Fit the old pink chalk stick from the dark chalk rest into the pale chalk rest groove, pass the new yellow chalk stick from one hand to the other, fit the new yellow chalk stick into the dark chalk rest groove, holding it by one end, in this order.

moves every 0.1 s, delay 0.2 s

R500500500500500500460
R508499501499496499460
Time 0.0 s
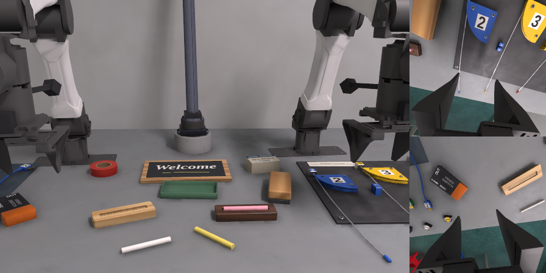C517 R426562403500600504599499512075 L572564422499600503599501512075

R520498502497490498460
R532499504496484497500
R539499506496480496500
R542501507497479497500
R543504507498478497500
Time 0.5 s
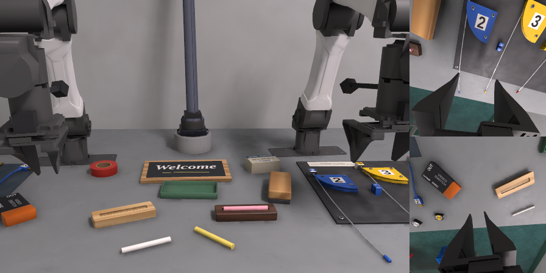C517 R434563404502600501597498525026 L572564422499600503599501512075

R546504506498478497500
R547505504498478497500
R547506502497478497500
R546507502497478497500
R546506503497478497500
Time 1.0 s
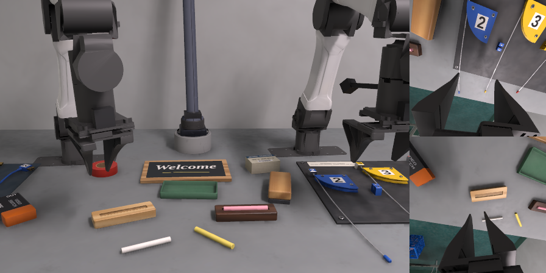C517 R454564406506600499582495556026 L572564422499600503599501512075

R548505504497478497500
R547504504497478497500
R546505505497477497500
R544505506498477497500
R543505508499478498500
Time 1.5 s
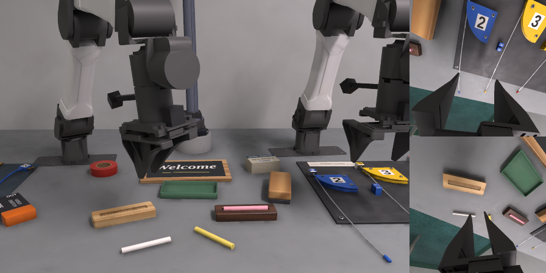C517 R473566409510599497559496581026 L572564422499600503599501512075

R543505509499478498500
R544508509499478498500
R544510509499478498500
R544513509499478498500
R543516509498478498500
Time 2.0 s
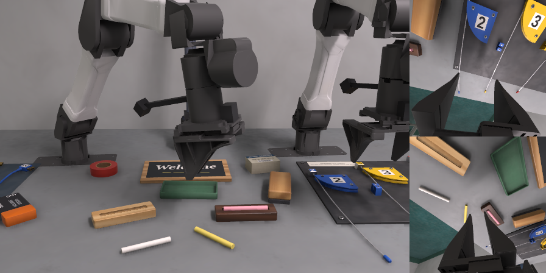C517 R493568412515599498527497596026 L572564422499600503599501512075

R542518509498478498500
R538518506498481497500
R534517502498485496500
R525516501498490497500
R517513500499493498500
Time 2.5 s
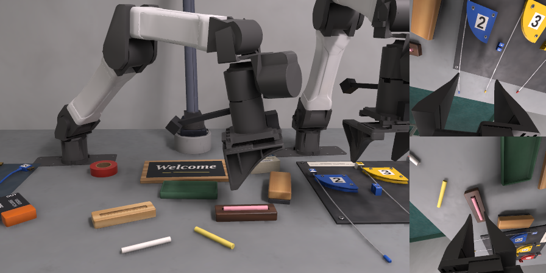C517 R511574415519598500496501600026 L572564422499600503599501512075

R509513502
R504514503501497501500
R501515505502498502500
hold
hold
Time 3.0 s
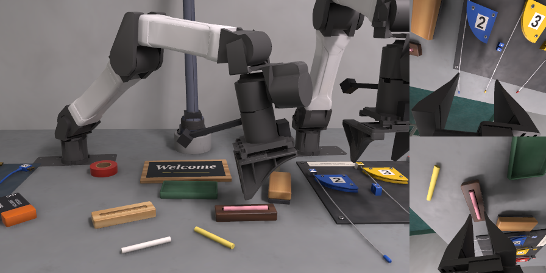C517 R515578415520598500489503599026 L572564422499600503599501512075

hold
R499514498500499503500
R498520494499499504500
R499522495499499504500
R501519497499499503500
R500514497
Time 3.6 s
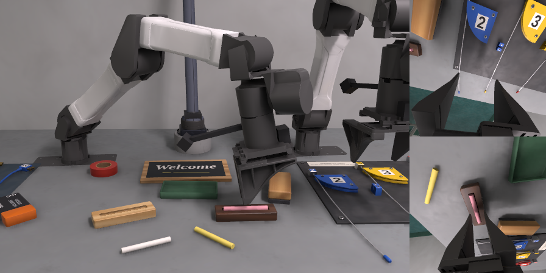C517 R514581414518598500489502599026 L572564422499600503599501512075

hold
hold
R498512500501500502500
R497512501
R497512502502500503500
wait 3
R497512501501500503481
hold
R496512500
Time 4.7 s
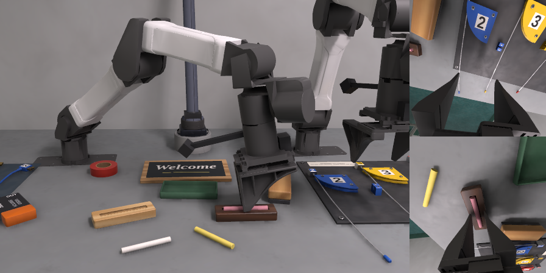C517 R515583414517599499489503599026 L572564422499600503599501512075

hold
hold
R497512502502500503497
R497512502502500503506
hold
hold
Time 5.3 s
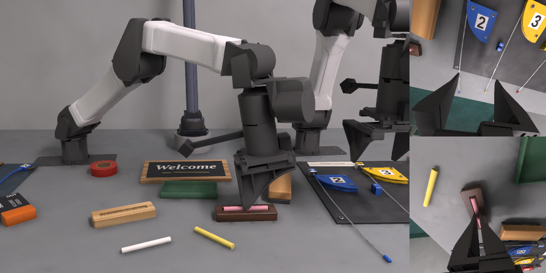C517 R515583414517599499489503599007 L572564422499600503599501512075

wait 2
R494495500502498502500
R490480499501495500500
R478473497500492498500
R463472496499491496500
R451476497498491496500
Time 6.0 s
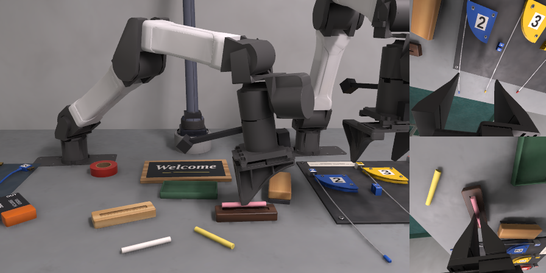C517 R513580414516599500486502599008 L572564422499600503599501512075

R448482497498491497500
R448490498499491498500
R447497500500491498500
R444501502500491499500
R444502501500491499500
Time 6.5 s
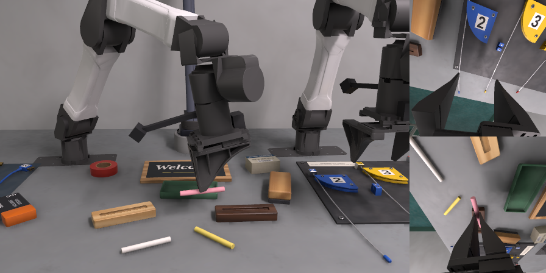C517 R493574412518598501473504596008 L572564422499600503599501512075

R449503500500491499500
R454504501500492499500
R464505501500494499500
R475505501500495499500
R485505500
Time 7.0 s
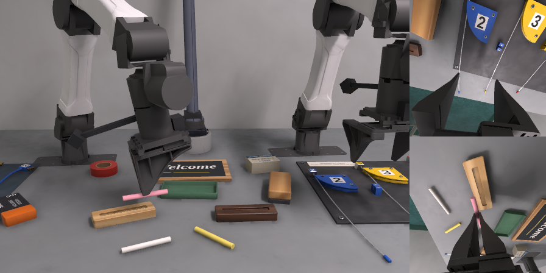C517 R468577412518598504460503591008 L572564422499600503599501512075

R490505501
R494503500499499498500
R497501500
hold
hold
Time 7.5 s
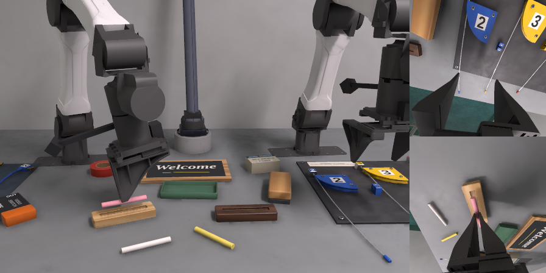C517 R460580412517598506456503590008 L572564422499600503599501512075

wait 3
R499507498501499501500
R499516497502498503500
R498519496502499504500
R498516496502499503500
R499510497
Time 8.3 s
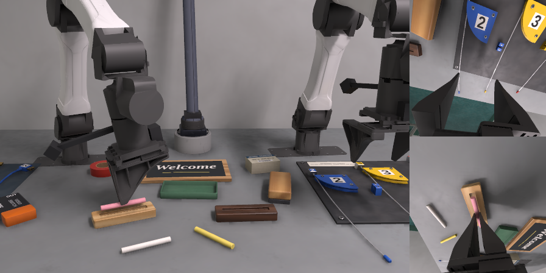C517 R460582412516598507455501589008 L572564422499600503599501512075

hold
hold
R500503496499499500510
R502498495497499499500
R502497495
hold
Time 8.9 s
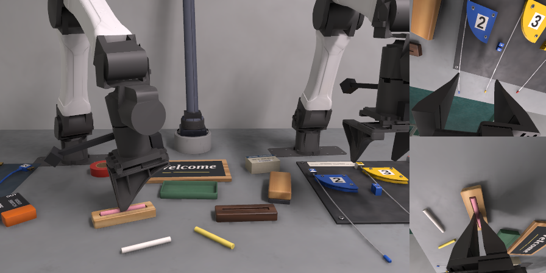C517 R460584412515599508455500589017 L572564422499600503599501512075

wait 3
R501485498501505498500 L493502494499507499500
R500474500504511496508 L486504489498514499460
R501471500507516496500 L480504488498519498460
R501475500509518496500 L477504489498521499460
R501481500510519496500 L476503490499522499500
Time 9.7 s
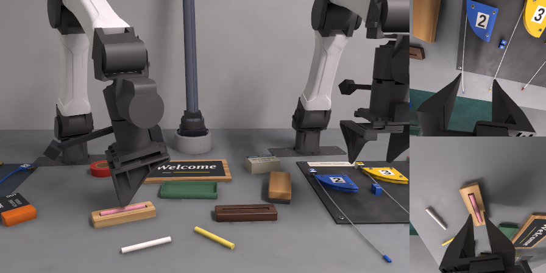C517 R460580412517598511462497592026 L569564420500600502600500502056

R501488501510520496500 L476503489499522499500
R501493501510520496500 L476503489499522499500
R501494501510520496500 L476504490499522499500
R501494501510520496500 L477504490498522499500
R502494501510520496500 L476504490498522499500
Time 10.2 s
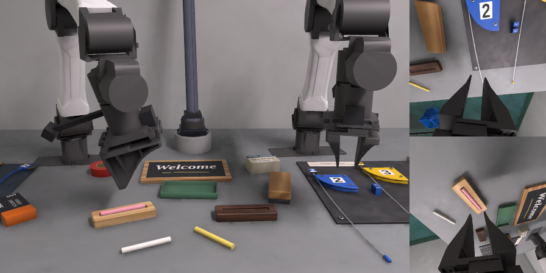C517 R460572413527595518490484598026 L558565416501600500595499468026

R502494501509520495500 L476504490499522499500
R503494500509520495500 L476504490499522499500
R503491500507519494500 L476505491499522499500
R503487500506519494500 L476505491498522499500
R502487500506520494500 L475505490498522499500
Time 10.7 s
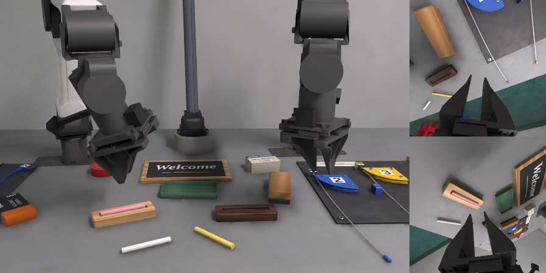C517 R461569414539590521519470594026 L547566413501600498578498437026

R501488502507520494500 L474504490499522499500
R501489503507520494500 L474504491499522499500
R501490503508519494500 L476504493500522499500
R501491503508519494500 L477504495500522499500
R501491503509520494500 L476504495501522498500
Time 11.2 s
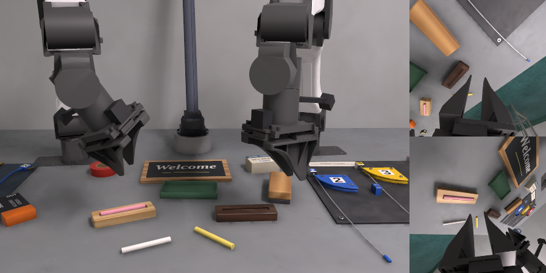C517 R462565415552584517543457580026 L536567410500600496551497414026

R501491503509520494500 L476503495501522498500
R502490503508519494500 L477503493500522499500
R502490503508519495500 L477504493499522500500
R502490503508520495500 L475505493500522500500
R501490502508520494500 L473506493500522500500
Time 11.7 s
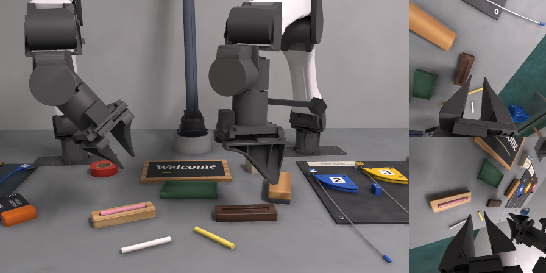C517 R462563416562577511560443556026 L525568408500600496519497402026

R501491503509520494500 L472508493500522501500
R501491503509519494500 L472511493499522502500
R502491503508517494500 L470513490498522502500
R501492503506514495500 L470515489498522502500
R501493503504511496500 L472516491499522501500
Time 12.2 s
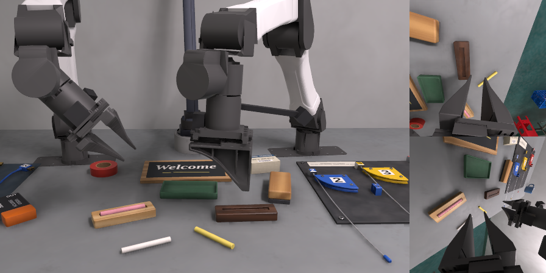C517 R463560417569572501569433527026 L514571405498600496484495401026

R500495502503508497500 L474517492499522501500
R500496501502505498500 L473517492499522501500
R499497501501503498500 L473518492499522501500
L474519493499521500500
L478519495500517500500
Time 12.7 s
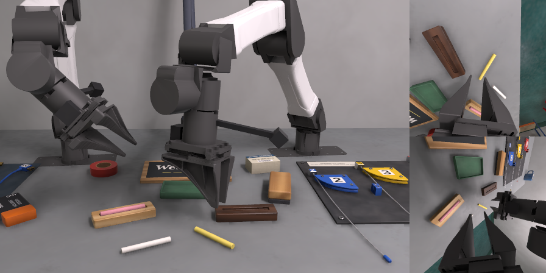C517 R463558417572570496569429514026 L502577402495600495451493413026

R500497501500501499500 L483517496500512501500
L490516499501508500500
L494516501502506499500
L497515503
L497513503502503499500
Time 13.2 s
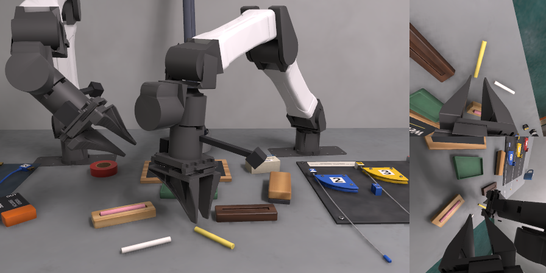C517 R463558417572570496569429513026 L496583400494600496434493425026

hold
hold
hold
L504514497502500499500
L509519492502499498500
L508520493
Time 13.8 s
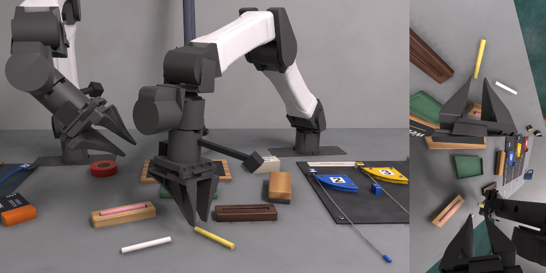C517 R463558417572570496569429513026 L495584400495600496433493426026

L507517494502500498500
L505511495
hold
hold
L505511496501499499481
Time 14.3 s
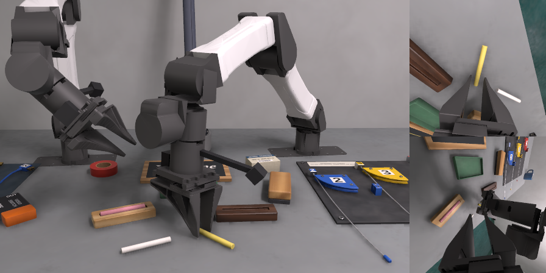C517 R463558417572570496569429513026 L497588398496600498433496426027

hold
hold
hold
L502510497
L502510497501501499497
hold
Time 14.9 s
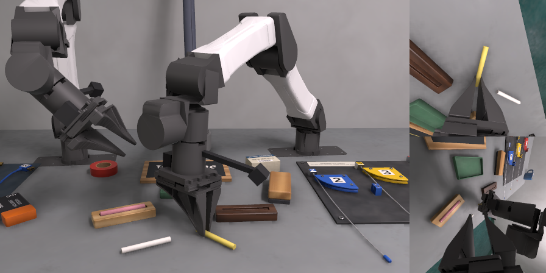C517 R463558417572570496569429513026 L498588398497600498434496425008

hold
hold
L501499500503494500500
L501488502505489501500
L501481502505485503500
L500480502504483505500
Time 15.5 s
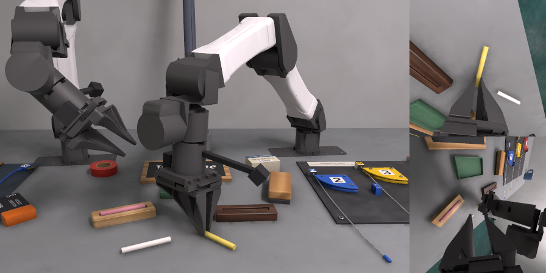C517 R463558417572570496569429513026 L498588398497600499435497424008

L496484501503482507500
L494489500502482508500
L493494500502482508500
L493496501503482508500
L493496501504482509500
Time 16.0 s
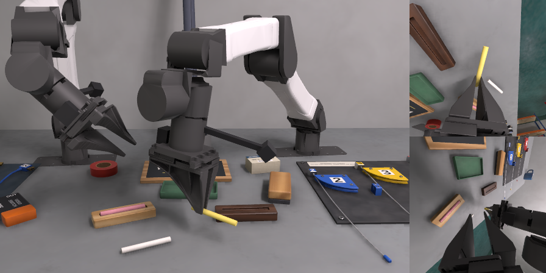C517 R463558417572570496569429513026 L497580399488599504456499410008

L492494500504482509500
L490494498503482510500
L488491494502483511500
L489489495503483511500
L490485498504483510500
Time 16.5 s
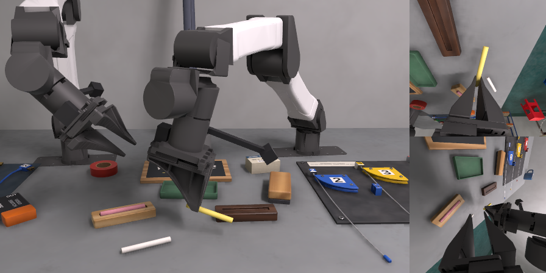C517 R463558417572570496569429513026 L494578401475597505484501401008

L489479496502483511500
L488473495501484512500
L490477498504484512500
L492484501507484510500
L493488501508484509500
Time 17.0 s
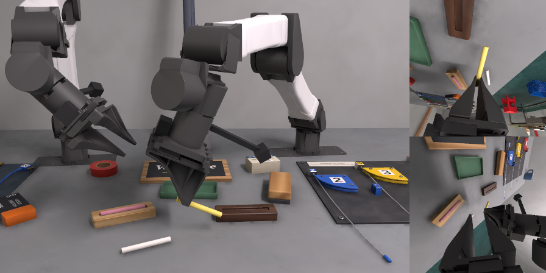C517 R463558417572570496569429513026 L489574400460591504510508401008

L493490501509484508500
L493496502511484507500
L493501502512484506500
L493503502513484506500
L493502502514483505500
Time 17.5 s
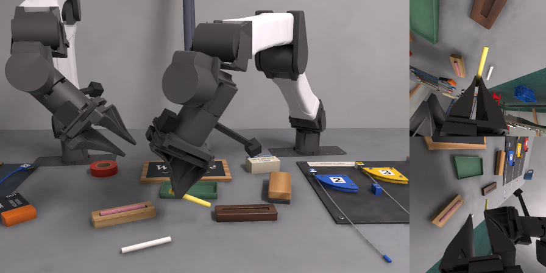C517 R463558417572570496569429513026 L486571401448585505532525409008

L493501501514483505500
L492501501514483504500
L492502501514484504500
L493501501515484503500
L493502501516483502500
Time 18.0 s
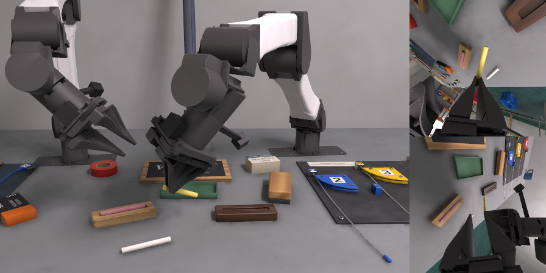C517 R463558417572570496569429513026 L483570402440580506551545427008

L492500500515483501500
L490496500514483502500
L488496500513483501500
L487495505514483500500
L486492508514483499500
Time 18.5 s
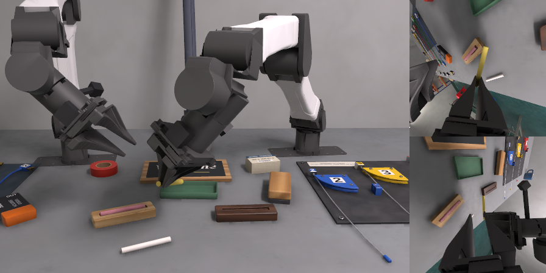C517 R463558417572570496569429513026 L479568403436576508566560455008

L487493509512483500500
L488491508509483501500
L490489506507483502500
L490487503505483503500
L492489503504485503500
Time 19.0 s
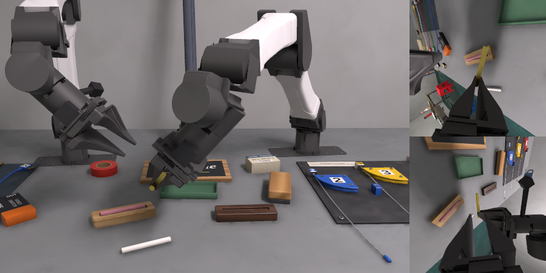C517 R463558417572570496569429513026 L474567405434575505574566488008

L495492504504489502500
L497494503503492501500
L498496502502495500500
L499496502501497500500
hold
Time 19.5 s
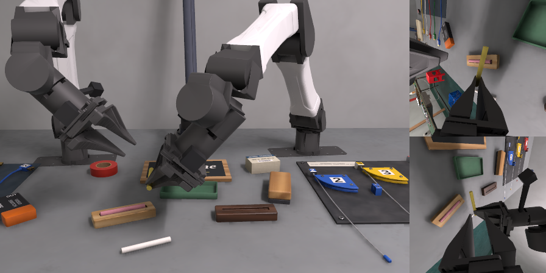C517 R463558417572570496569429513026 L470565406431572496572569508008

L498491501499499501500
hold
hold
R505505506501500499500
R509513511502499500500
R511521513503499501500
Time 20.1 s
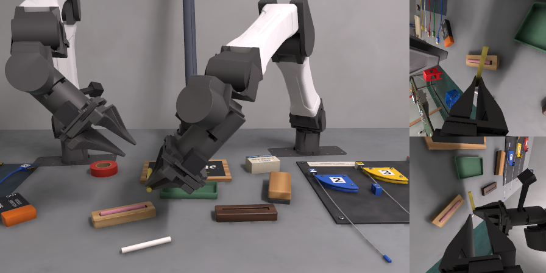C517 R463558417572570496569429513026 L471569407433574498573567514008

R511524513504500502500
R511526511504500502500
R511527510505500502500
R510523507
R508518505503501501500
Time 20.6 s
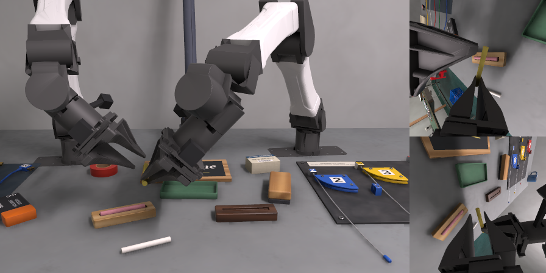C517 R467566422571570500570429510026 L471568407432574498573567513008

R505512503
R503509502
R502507502
hold
hold
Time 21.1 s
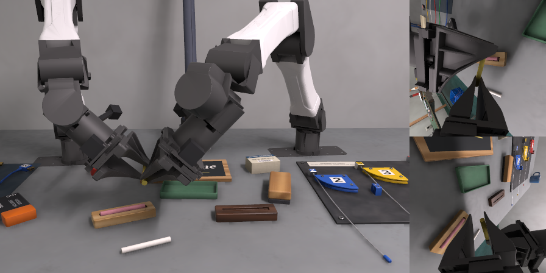C517 R471572423571570501570429509026 L471568407432573497573567513008

hold
R498494495497502500500
R496484489494504498500
R496480488492504497500
R495481488493504498500
R497486491495503498500
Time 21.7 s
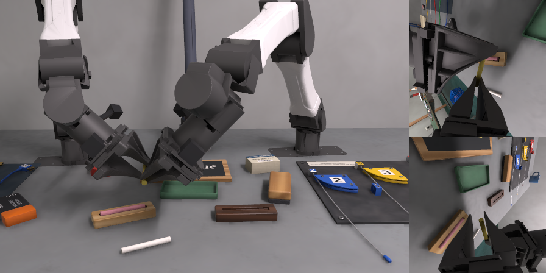C517 R470571423572570499570429509026 L471568407432573497573567513008

hold
R500493495497501499500
hold
hold
hold
R500494496498501499482
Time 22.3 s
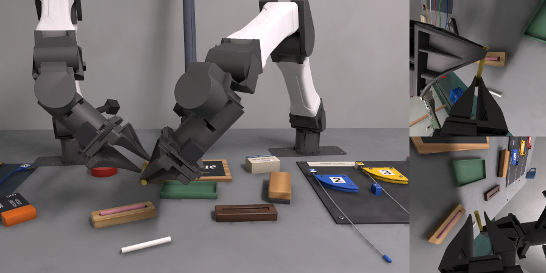C517 R469567421573568494569428511026 L471568407432573497573568513008

hold
hold
R500494496498501499497
hold
hold
hold
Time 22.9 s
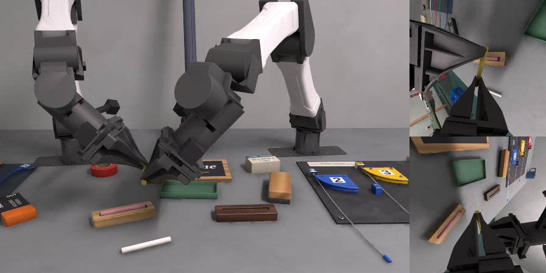C517 R469567421573569494569428511008 L471568407432573497573568513008

hold
L496483497496500502518
hold
L496484497
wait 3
L513481501499500501500
R501495496498500500500 L530474503500500501500
R506500498497495502500 L545472508500501500500
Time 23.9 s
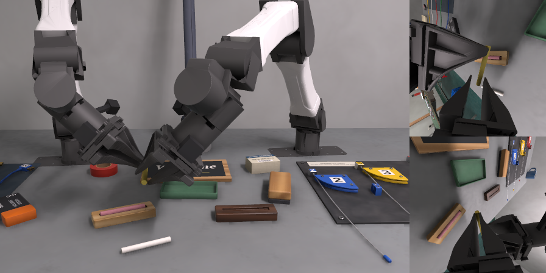C517 R469567420573569494569428511008 L471567406432573496572568512026

R511505499496489505500 L555477511
R516507498494484507500 L560485514500500499500
R517507498493482507500 L561490515501500498500
R517505497492481507500 L560492516501500498500
R516505496491481507500 L560492516500501498500
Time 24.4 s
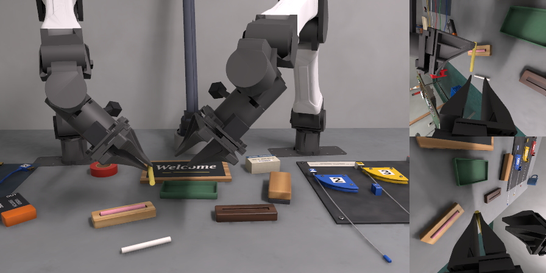C517 R472568420570572498570432522008 L491559409433574496573567512026

R517505495491481507500 L562491517500501499500
R517505495491482507500 L561491516500501499500
R517505496491482508500 L562493516500500498500
R517505496491481508500 L563494514500500496500
R517505496491481507500 L563492512499500496500
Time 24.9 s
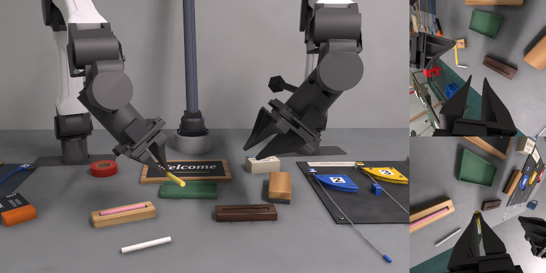C517 R480570419561579508566444551008 L519558415437578497577563513026

R517506496491481507500 L561490510498501496500
R517506496491481507500 L551492508498501498500
R517506496491481507500 L538498505500501499500
R517506497491481507500 L527502504501500499500
R517506497491481507500 L518503502
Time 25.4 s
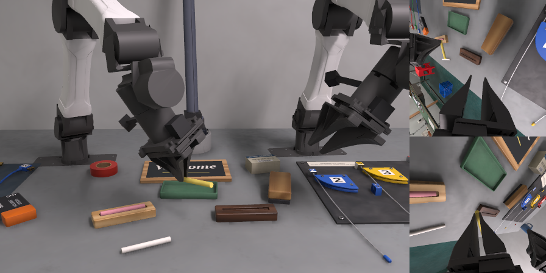C517 R487572417549586512552460575008 L547557420441581497580559513026

R517505497491481508500 L512503500
R517505497491481508500 L507503499
R517505497491481507500 L505502499
R517506497491481507500
R517507497491481507500
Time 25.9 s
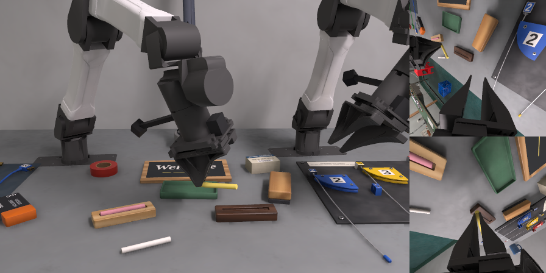C517 R495574416536593512530477592008 L554557421441581498580559513026

R517508496491481507500 L503502499
R517511497491481507500
R517513497492483507500
R514514498494486506500
R511513499495489504500
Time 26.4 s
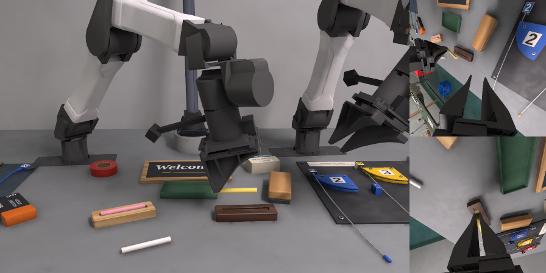C517 R502576414524597506504493600008 L554557421441581498580559513026

R509510498496493502500
R510507496496495500500
R508507496
R506506497498497500500
hold
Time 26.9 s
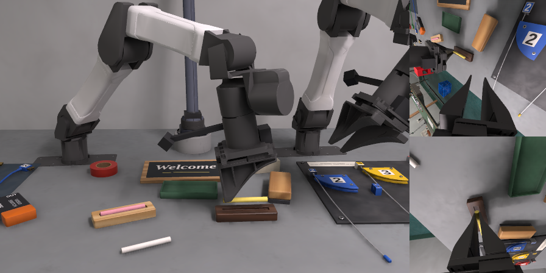C517 R507580413518598502489500599008 L554557421441581498580559513026

hold
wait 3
R501509501501499501500
R499515503504499502500
R499516504504498502500
R500513504503498502500
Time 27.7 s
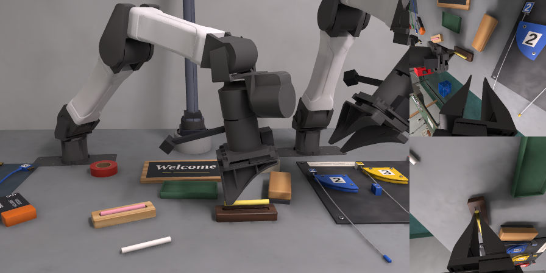C517 R507581413518598502488501599008 L554557421441581498580559513026

hold
R499509501
hold
hold
R500502501501499500510
R502497500500499499500
R503496501
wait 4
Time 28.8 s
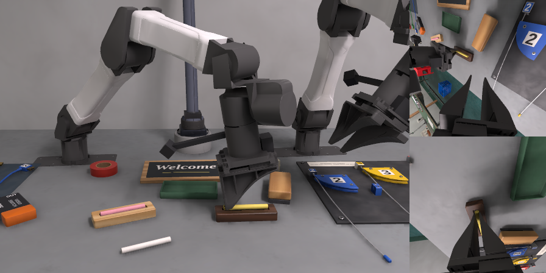C517 R507583414517598504487498599008 L554557421441581498580559513026

hold
hold
R500488500501499500500
R496477500501500501522
R493462501500500499500
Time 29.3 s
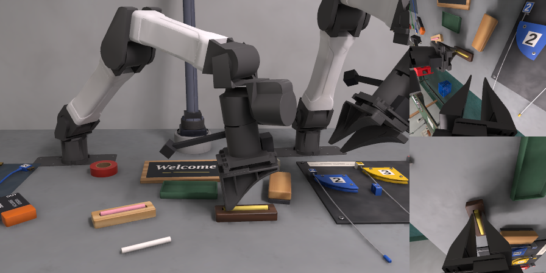C517 R507583414517598504487498599018 L554557421441581498580559513026

R489454500499500498500
R485453498498500497500
R484456496497500495500
R485467498498500496500
R487478500
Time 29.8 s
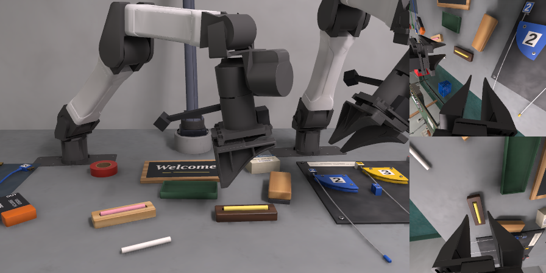C517 R503569414516599505488497599040 L554557421441581498580559513026

R491489503
R494495503501500500500
R497497501
hold
hold
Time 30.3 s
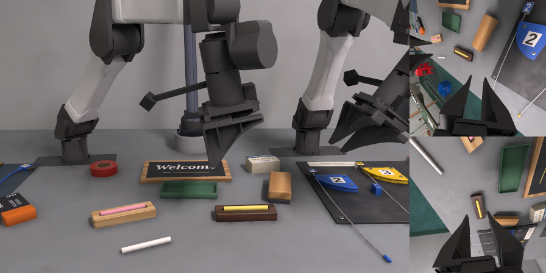C517 R499562414519598503488500599040 L554557421441581498580559513026

hold
hold
hold
hold
hold
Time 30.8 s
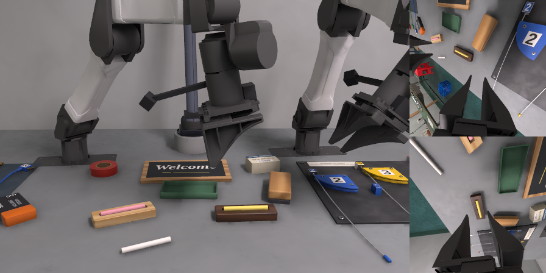C517 R499562414519598503488499599040 L554557421441581498580559513026

hold
hold
hold
hold
hold
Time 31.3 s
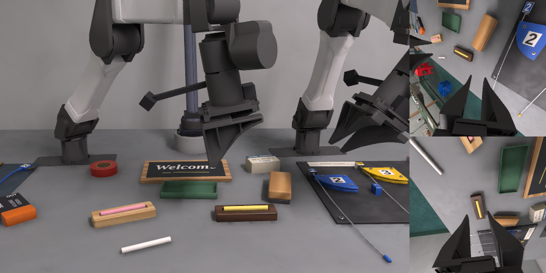C517 R499562414519598503488499599040 L554557421441581498580559513026

done
